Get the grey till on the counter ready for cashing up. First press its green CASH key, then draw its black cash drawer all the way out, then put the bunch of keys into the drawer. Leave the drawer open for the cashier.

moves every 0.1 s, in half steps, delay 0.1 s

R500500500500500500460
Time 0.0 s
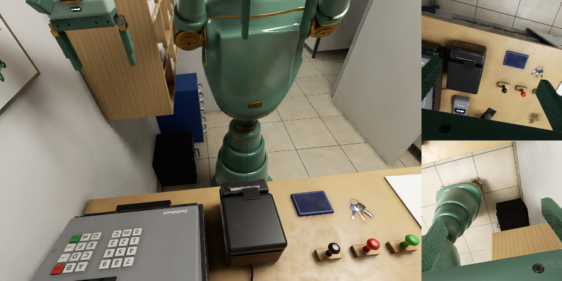C546 R435554358500600499400500492110e487503409 L527544359499600500600501509110e580514403

R497506495498506496460
R492514482494514489460
R486532461486526480460
R482554442480540471460 L499498501
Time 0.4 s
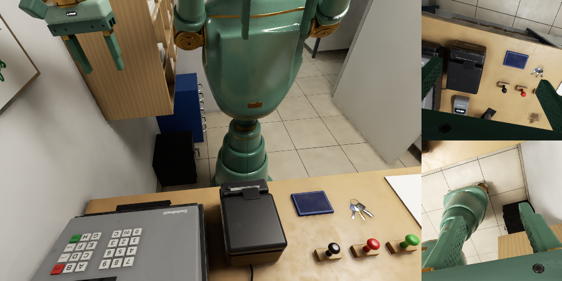C546 R434558354508599494400508502033e483504405 L527545359499600500600501509110e580514403

R483570429478548467466e456528453
R487578421477552466500e460534451
R488584417473552468500e470542449
R486588413471554472500e478550446
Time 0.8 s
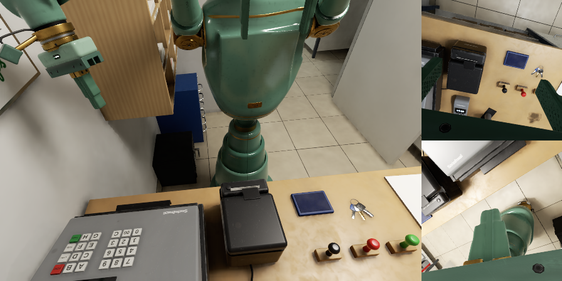C546 R430574337526592471412535533000e475512394 L527544359499600500600501509110e580514403

R482590412473556473500e484556446
R476590412472556475500e484562446
R471590413472554478500e483568450
R464588414470554479500
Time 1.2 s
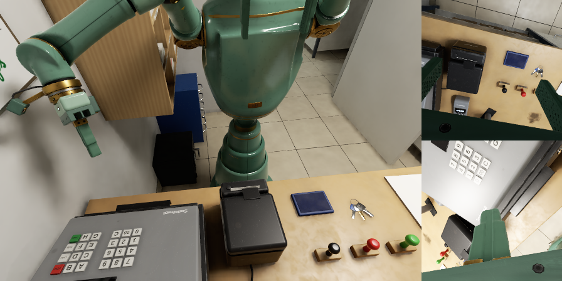C546 R426594317525579444439558554000e470525382 L527544359499600500600501509110e580514403

R455582415469554478500
R449578415469554478500
R447572424470550479500e481590464
R451562435471542482500e485590471
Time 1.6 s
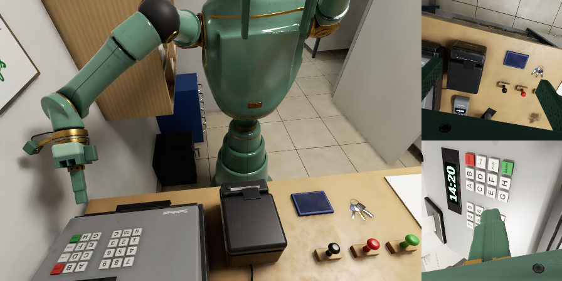C546 R415610299512562422472577557000e465544374 L527544359499600500600501509110e580514403

R462546450475532486500e486576480
R473530468482522490500e496560489
R486514482488512495500e507540493
hold
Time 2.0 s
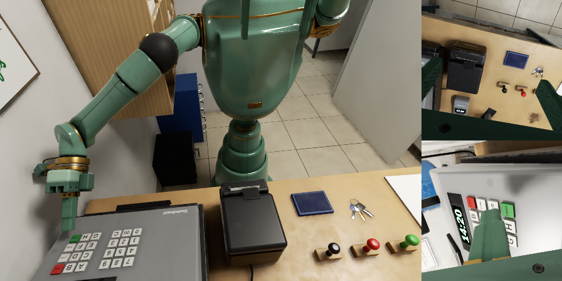C546 R409618291503550414488586550000e463557370 L527544359499600500600501509110e579515403

hold
hold
hold
hold
R500500500
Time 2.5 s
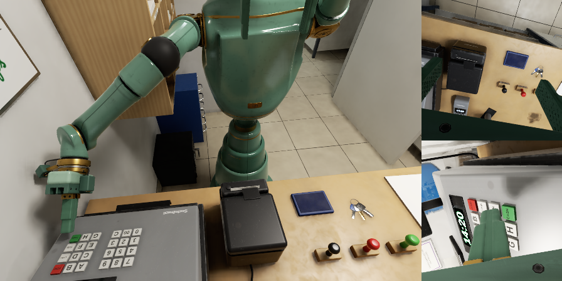C546 R409618291502549413488586549000e464557370 L527544359499600500600501509110e579515403

R501502499
R501506499
R500506497
R500506497
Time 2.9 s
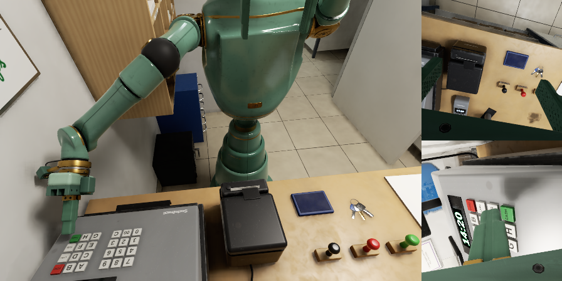C546 R409619290502549413488586549000e463559370 L527544359499600500600501509110e579515403

R503506497
R503506497
R503506497
R501508496
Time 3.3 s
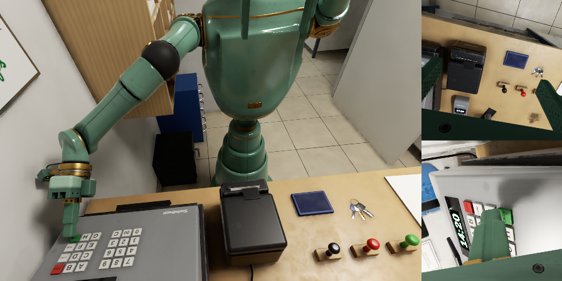C546 R409620289502549413488586549000e463560370 L527544359499600500600501509110e579515403

R500508497
R501508499
R501508499
R501510499
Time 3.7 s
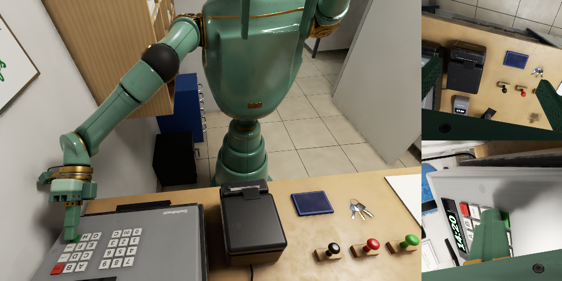C546 R409622289502549413488587549000e462561370 L527544359499600500600501509110e579515403

R500514497
R500500500
hold
hold
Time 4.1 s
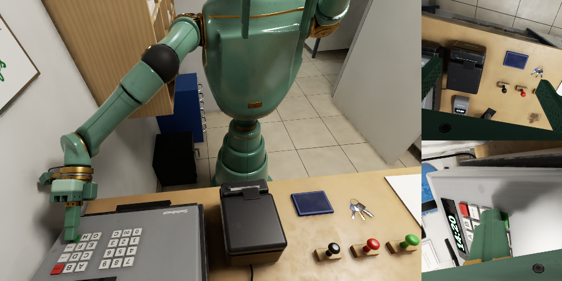C546 R409622289502549413488587549000e462561370 L527544359499600500600501509110e579515403

R500500500
hold
hold
R502488515
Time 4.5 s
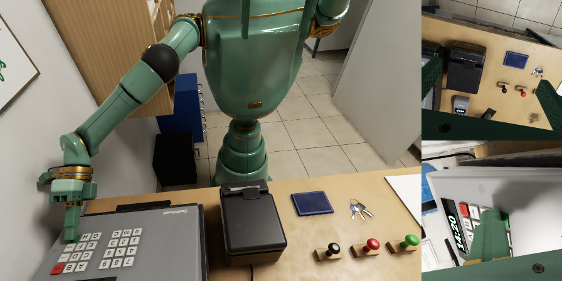C546 R409622289502549413488586549000e462562370 L527544359499600500600501509110e579515403

R505476534499500499500
R514474560494500498500
R523484582490500496500
R531504592486498495500
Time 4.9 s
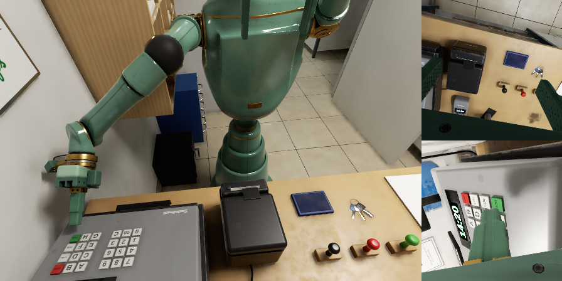C546 R412618300503546411490589545000e468555370 L527544359499600500600501509110e579515403

R532522590484498494500
R533540583483498493500e514536493
R533552577483498493500e516564490
R531562570483498493500e518592492
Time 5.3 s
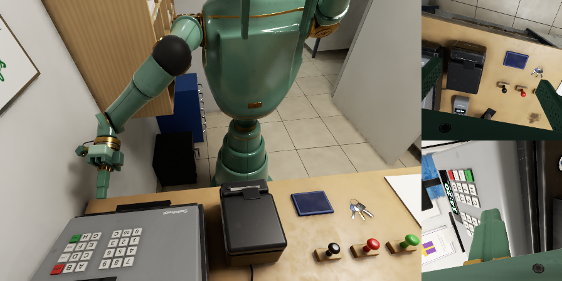C546 R419626318505535406493594534000e472561369 L527544359499600500600501509110e579514403

R526570561484498494500e518608497
R521574543487498494500e507602504
R516570527488498495500e493578507
R508554515491500498500
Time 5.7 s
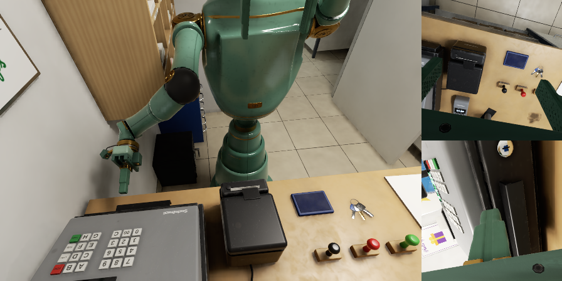C546 R424641328508525403497597525000e473581370 L527544359499600500600501509110e579515403

R503534505496500499500
R501514501499500499500
R501504501
hold
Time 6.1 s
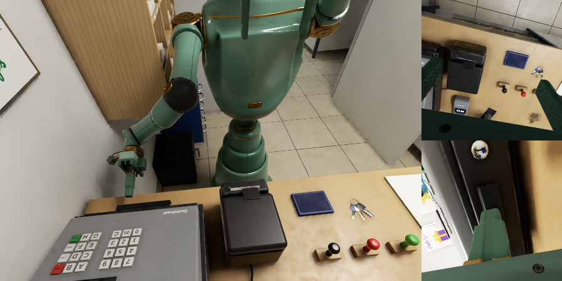C546 R425646328508523403498597523000e472585370 L527544359499600500600501509110e579514403

hold
R501500496500500500540
R501500490500500500540
R503502481500500500540
R504506474500500500515
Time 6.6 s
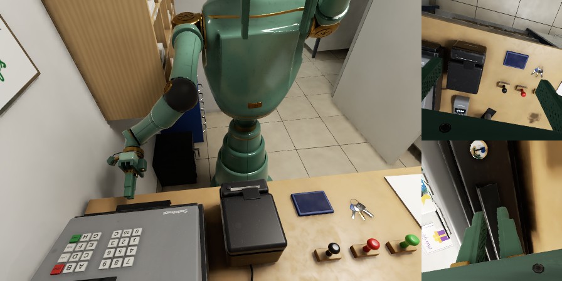C546 R425646327508523403498597523040e471584370 L527544359499600500600501509110e579514403

R502506470e504504501
R502506470e511514502
R504506477e507508501
R505504483e500502500
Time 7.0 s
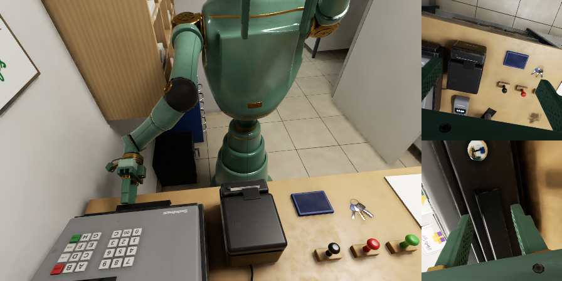C546 R425648320508523403498597522045e472585370 L527544359499600500600501509110e579515403

R501500490e500498500
hold
hold
hold
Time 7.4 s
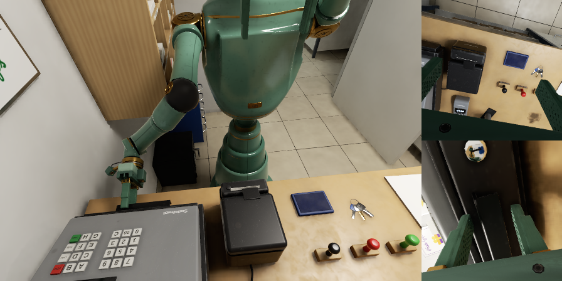C546 R426648318508523403498597523045e472585370 L527544359499600500600501509110e579514403

hold
R500498500499500499472
hold
hold
hold
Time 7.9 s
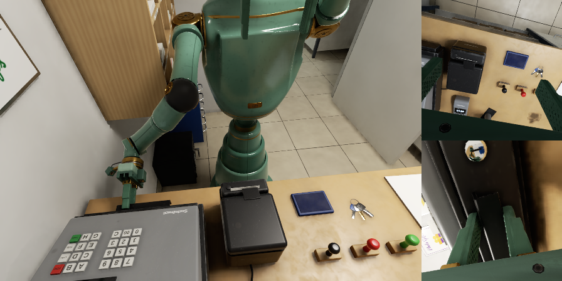C546 R426648318508522403498598522027e472585371 L527544359499600500600501509110e579514403

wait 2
R500500506
R500498518
R498498536
R495498557
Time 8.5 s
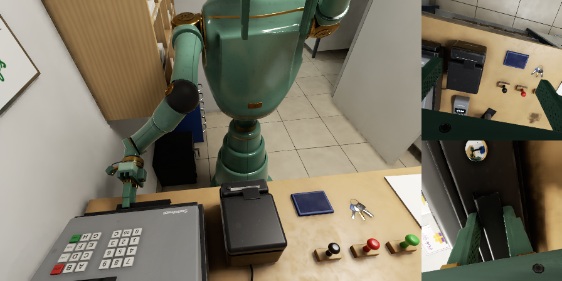C546 R425648321508521403498598521027e473587371 L527545358499600500600501509110e579515403

R494498570
R494498567
R495498560
R497498548503502500500
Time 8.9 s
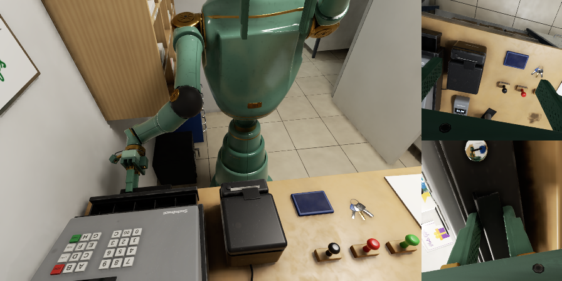C546 R424648335509521403498598521027e475594373 L527544359499600500600501509110e579514403

R498498536
R498498520
hold
hold
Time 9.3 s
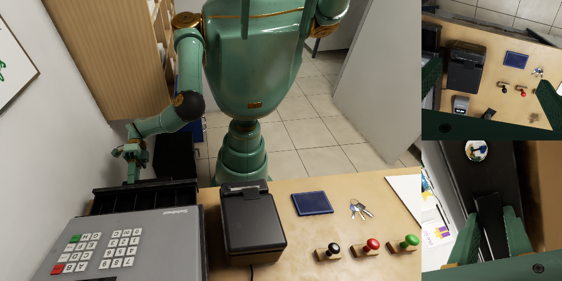C546 R424648339509521403498598521027e476597374 L527544359499600500600501509110e579514403

hold
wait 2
R500498503503502500540 L514512493499488501460
R500498503503502500540 L527528484497474500460
R499492507508502499540 L547548474497458500460
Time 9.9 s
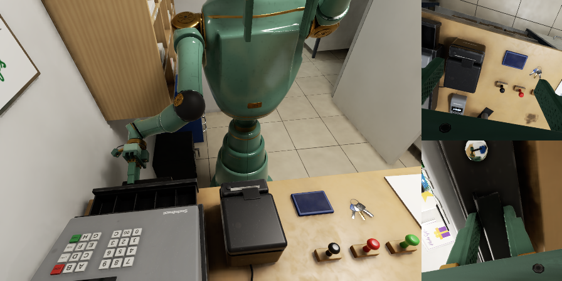C546 R424648339508522403498598522059e476596374 L530547357499600499598501518075e584515401

R501486508517500499516 L556560467494446500487
R506480511531500498500e523456489 L562566464494442500500
R512476513545500497500e535432485 L560566465493440502500
R523480510558500498500e549412487 L560566468495440503500
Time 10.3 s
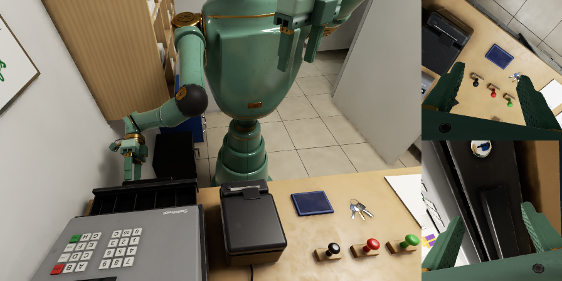C546 R425645342509542410499591542067e480587371 L542562350500600495582503557062e598521396

R530484502567500500500e562412496 L560568468495440503500
R531488490567498503500 L560570468493440505500
R529496483563496505500 L559570469493440505500
R527514481554494508500 L556570472493440505500
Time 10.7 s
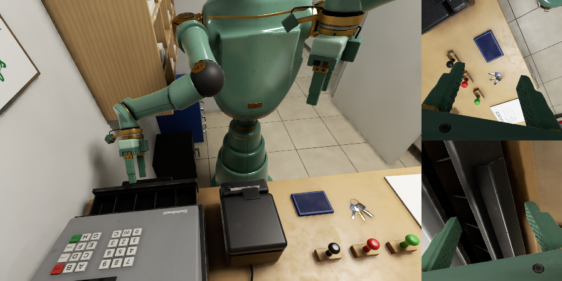C546 R432643340509579440498561579075e493572372 L555577342500600490549508587062e612530392

R525530484546494509500 L554570473495440506500
R522538490534496506500 L554570473493440507500
R518538497526496504500 L555572474493442507500
R509522514514498502500 L552574477493442507500
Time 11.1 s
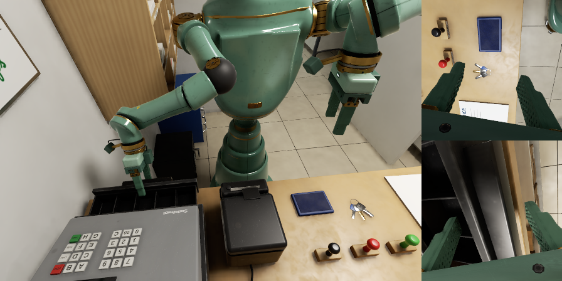C546 R436650338507593464492536593075e499575374 L567593336500599486506514599062e622539391

R501506533507500501500 L550574477493440507500
R496498558508500497500 L550574477495440509500
R495494581515498495500 L550576477494442510500
R492492602521498494500e480474493 L548576479494442510500
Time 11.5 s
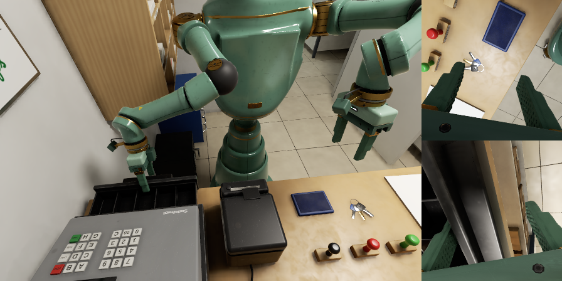C546 R436651349508596472492529595076e499574374 L578610331500598483462516591062e630550391

R490492614524498491500 L546576482494442510500
R490492620524498491500 L546576482494442510500
R492492618525498493500 L543578482492442512500
R491492612525498493500e465484491 L541578480494442513500
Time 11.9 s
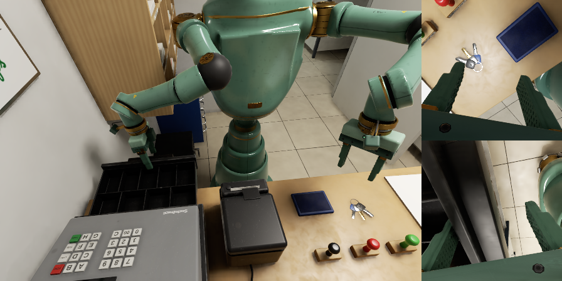C546 R434649373514598488491513599076e494569372 L588627327501598479426515565062e635562392

R494492604524498491500 L541578480494442513500
R494492588518498495500 L538580481494442513500
R494494570511500496500 L534580482495442514500
R496496547507500498500 L533578484495444514500
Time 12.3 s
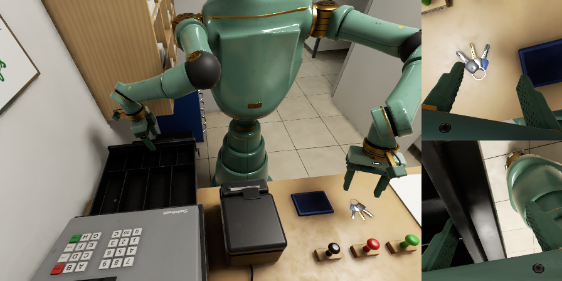C546 R433648391518598501491501600076e487567370 L596645322501597476404508527062e637574393

R496498531 L530574484497448513500
R498500520 L522558487496460510500
R498500514 L514538491498474506500
L505518497497486503500
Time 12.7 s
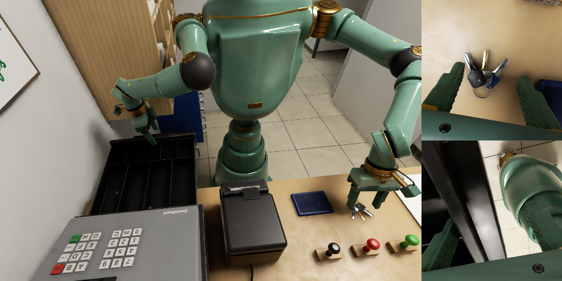C546 R433648396519598502491500600076e485568370 L602658319501597475400500497062e636583393

L500504500
hold
hold
hold
hold
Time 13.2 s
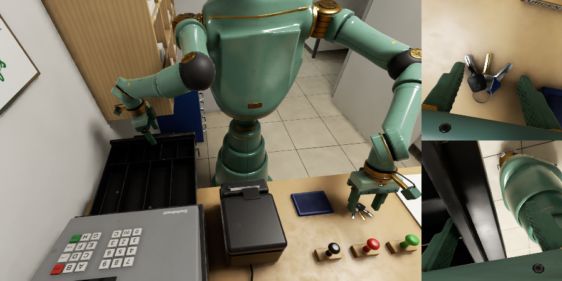C546 R433648396519598502491500600076e485568370 L602658319501597474400500495062e636584393

L499496501
L497494503
hold
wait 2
L501502501
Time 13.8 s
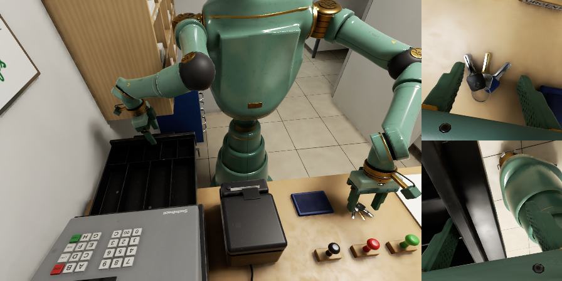C546 R433648396519598502491500600076e484568370 L602658319501597474400500495062e636584393

L502504504
L500506506501500499500
L503506505
L503506505
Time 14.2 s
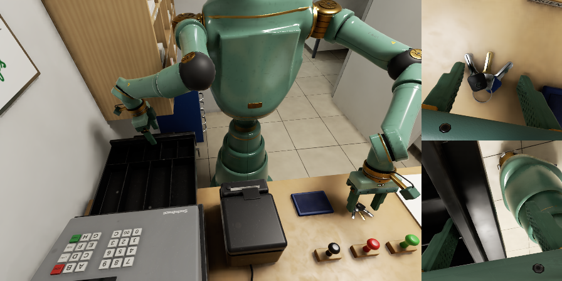C546 R433648396519598502491500600076e484568370 L602659320502597475400501495062e636584393

L503506505
L503506505500500497500
L503508505
L500508506
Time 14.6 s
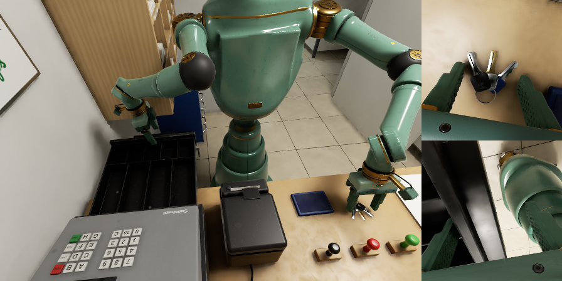C546 R433648396519598502491500600076e484568370 L603661321503597475400502495062e636585394

L502506507500498500500
L503506505
L502510504
L499510501
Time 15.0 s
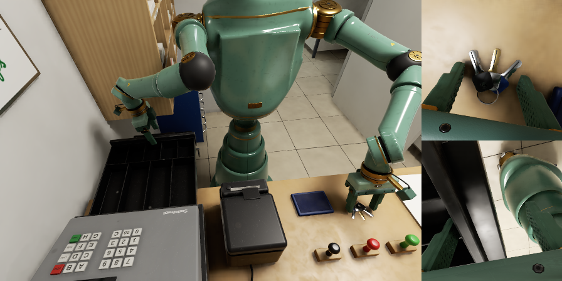C546 R433648396519598502491500600076e484568370 L603663321503597475400502494062e636586394

L499508501
L499508501
R500500503500500500500 L500498503
hold
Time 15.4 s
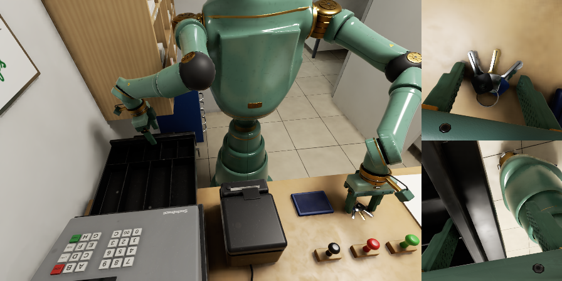C546 R433648396519598502491500600076e484568370 L603664321503597475400502494062e636587394

hold
hold
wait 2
L500498500500500500466
hold
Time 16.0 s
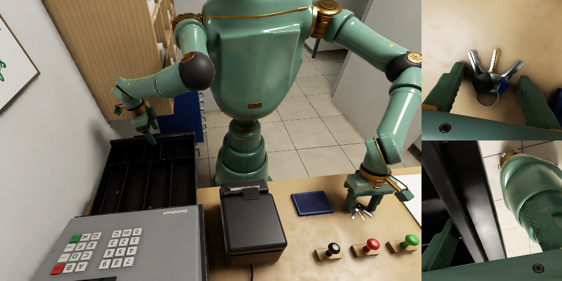C546 R433648396519598501491500600076e484568370 L603664321503597475400502494062e636587394

hold
L500504506
hold
hold
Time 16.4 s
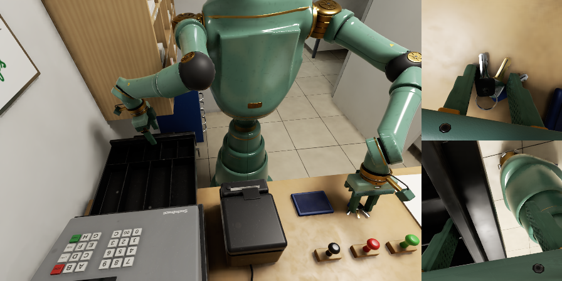C546 R433648396519598501491500600076e484568370 L603664321503597475400501494037e636586394

R500484494 L500496503
R501466487 L500486503500500497500
R499434480499500499500 L499472501
R494408479496500496500 L497464503
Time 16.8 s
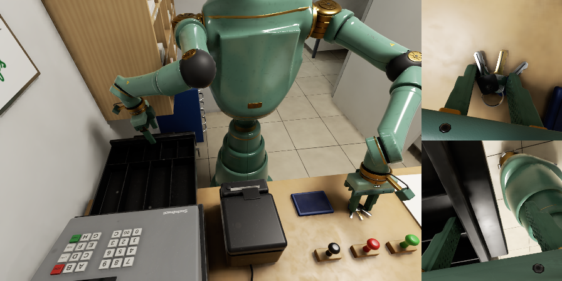C546 R433643394519598502491500600075e486561371 L603662322504597475400502494036e637585394

R489394479491500492500e483396517 L493460507
R486394480487502491500e470394524 L492460509
R482414481485502490500e462412525 L489468509
R482442484487500488500 L489478509
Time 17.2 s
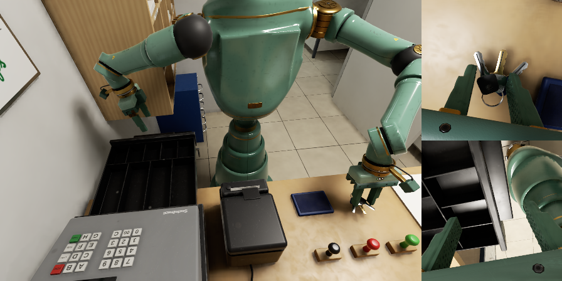C546 R430621390524597494492508599075e481541375 L602654323504597474400503494036e638580394

R488472489491500492500 L495488506
R496490496
L500500500
hold
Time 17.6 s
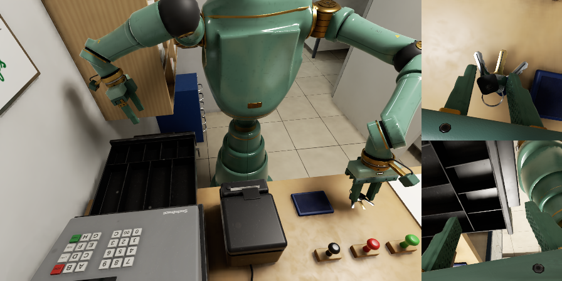C546 R428616388528595489492514599075e478537376 L600652324504597475400503494036e639579394

hold
hold
L482486503499504501500
L461470505497508503500
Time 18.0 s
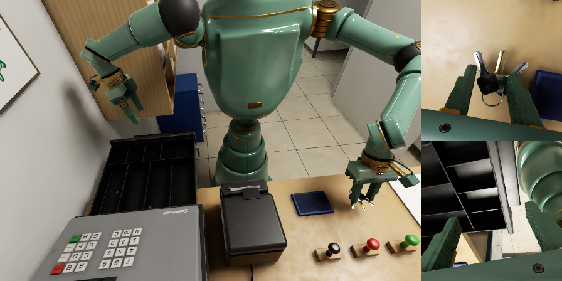C546 R428616388528595489492514599075e478537376 L600652324504597475400502494036e639579394

L435454510496512502500
L416446514495516503500
L406440513493518505500
L406442513493520505500
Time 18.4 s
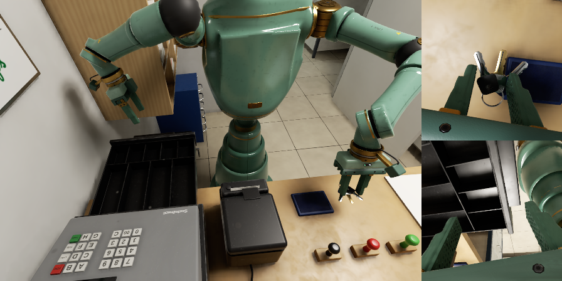C546 R428616388528595489492514599075e478537376 L585642326499596471400500504036e635574391

L406444513493520505500
L403446513492520506500
L400450513492522506500
L399452512492522506500
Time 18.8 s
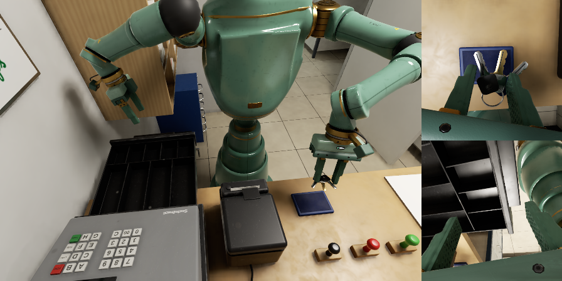C546 R428616388528595489492514599075e478537376 L564630328491594466402497519036e627570387

L397458511493524505500
L396460509492524506500
L393464509490524505500
L391470508490526505500
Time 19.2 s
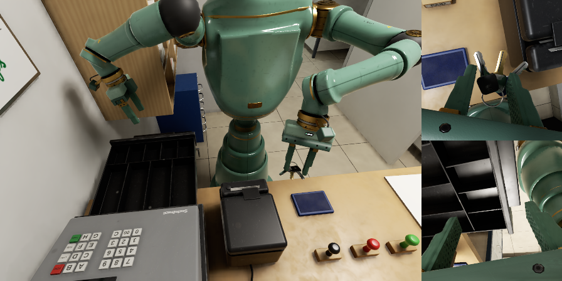C546 R428616388528595489492514599075e478537376 L541621330481591463407495537036e615567382

L391476508490528505500
L390482507490528505500
L390490507489530504500
L387498507489532504500
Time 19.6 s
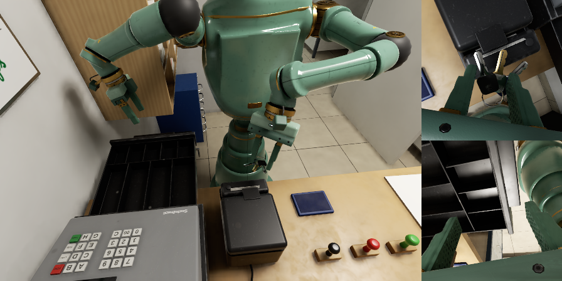C546 R428616388528595489492514599075e478537376 L517616331471588462417496555036e598567379

L389506508489534504500
L393516509489534504500
L399526512489536501500
L403534516489536501500
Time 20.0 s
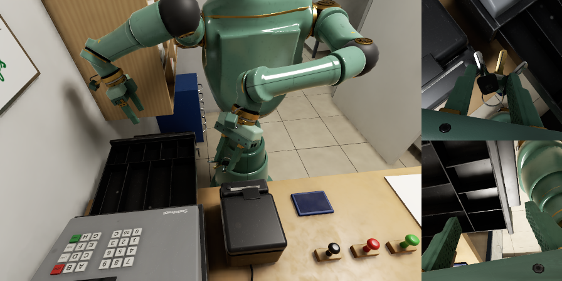C546 R428616388528595489492514599075e478537376 L494619333461585465433500575036e580571380

L412542524489536501500
L421548532489536501500
L431554538489536501500
L440556546489536501500
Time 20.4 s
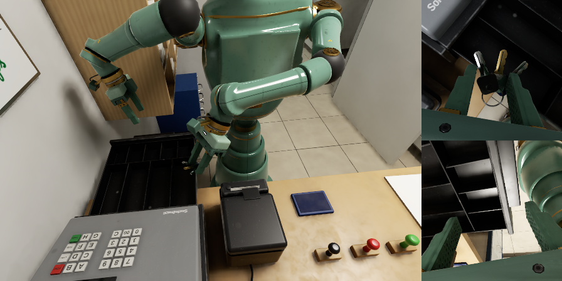C546 R428616388528595489492514599075e478537376 L475628339452583470456507590036e567579384

L452556554489532501500
L464550556492528501500
L477536544494522500500
L488522529494514500500
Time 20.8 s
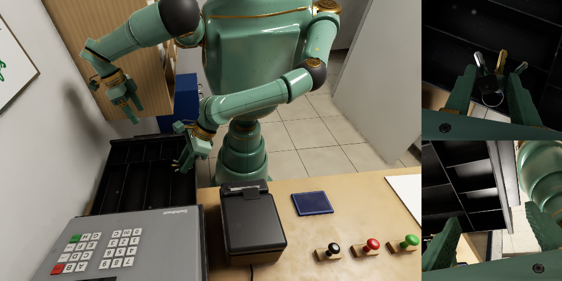C546 R428616388528595489492514599075e478537376 L465639350446581476477514596036e562585387

L497510516497506500500
L500502506
hold
hold
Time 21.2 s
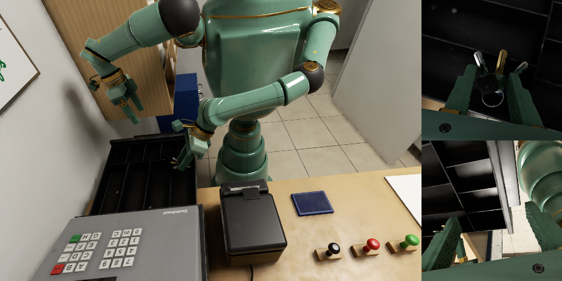C546 R428616388528595489492514599075e478537376 L464642353445580477481515597036e563586387

hold
hold
hold
L503500500
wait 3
L500512500
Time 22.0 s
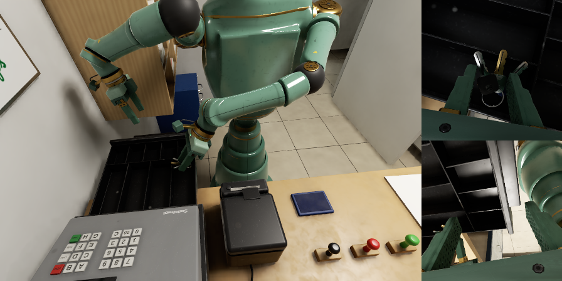C546 R428616388528595489492514599075e478537376 L464642353445580477481515597036e563586387

L501528501
L501538501499500501500
L503540500
L503536500499498501500
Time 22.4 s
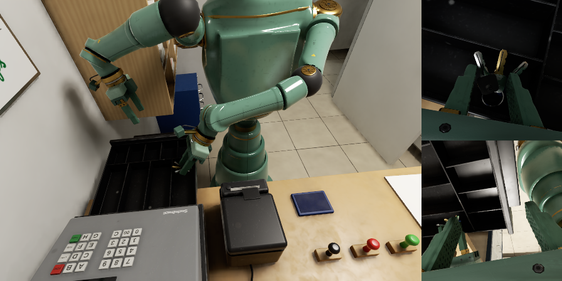C546 R428616388528595489492514599075e478537376 L465649352445580477481515597036e562591388

L503528500
L503520500
L500512500
L500506503
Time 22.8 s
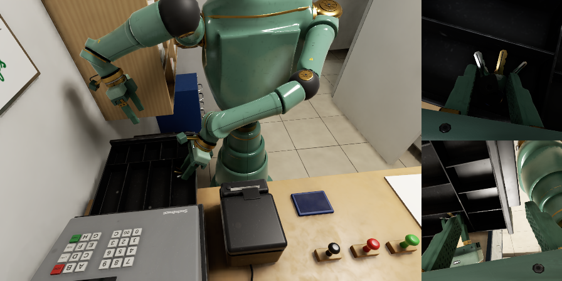C546 R428616388528595489492514599075e478537376 L465654352444579476481516597036e562594389

L501502501
hold
hold
L500500500500500500513
hold
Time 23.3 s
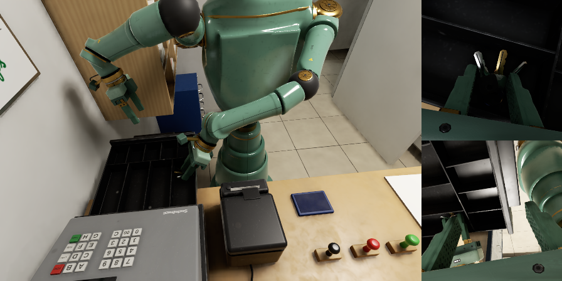C546 R428616388528595489492514599075e478537376 L465655352444579476481516597036e562594389

hold
R500498500
hold
hold
L501494501
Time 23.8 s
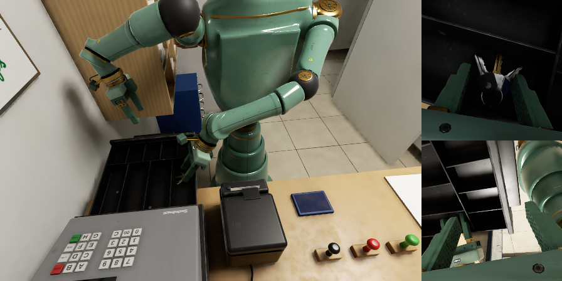C546 R428615388528595489492514599075e478537376 L465655352444579476481516597049e562594390

L510476504
L519454506
L533430508
L545412510
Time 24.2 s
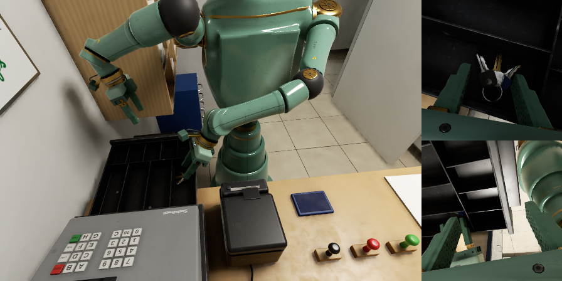C546 R428615388528595489492514599075e478537376 L468648353444579476480516597049e568589385

L556404512
L562408515
L560422513
L550440510
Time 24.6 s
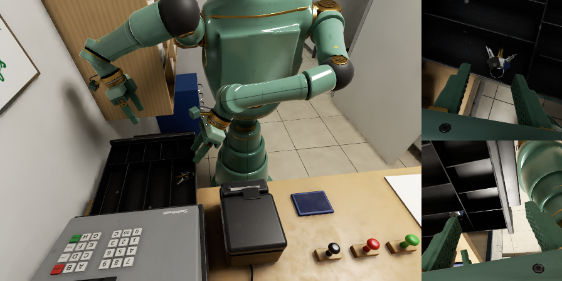C546 R428615388528595489492514599075e478537376 L480628355444579475480516597049e583577380

L529466507
L510488504
hold
hold
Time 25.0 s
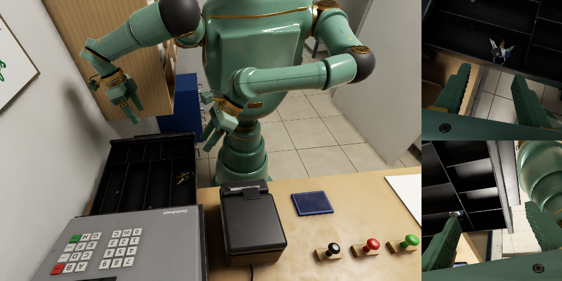C546 R428615388528595489492514599075e478537376 L485622356444579476480516597049e587574379

hold
hold
hold
hold
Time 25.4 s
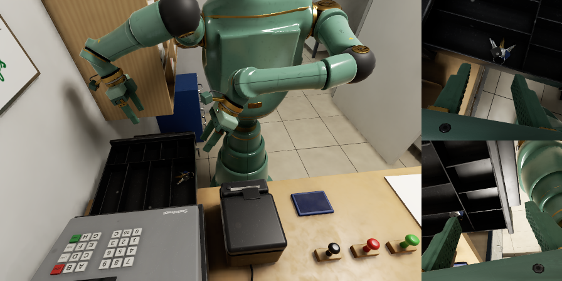C546 R428615388528595489492514599075e478537376 L485622356444579476480516597049e587574379

hold
hold
hold
hold
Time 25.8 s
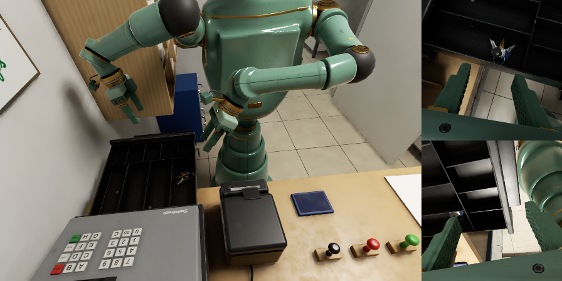C546 R428615388528595489492514599075e478537376 L485622356444579476480516597049e587574379

done
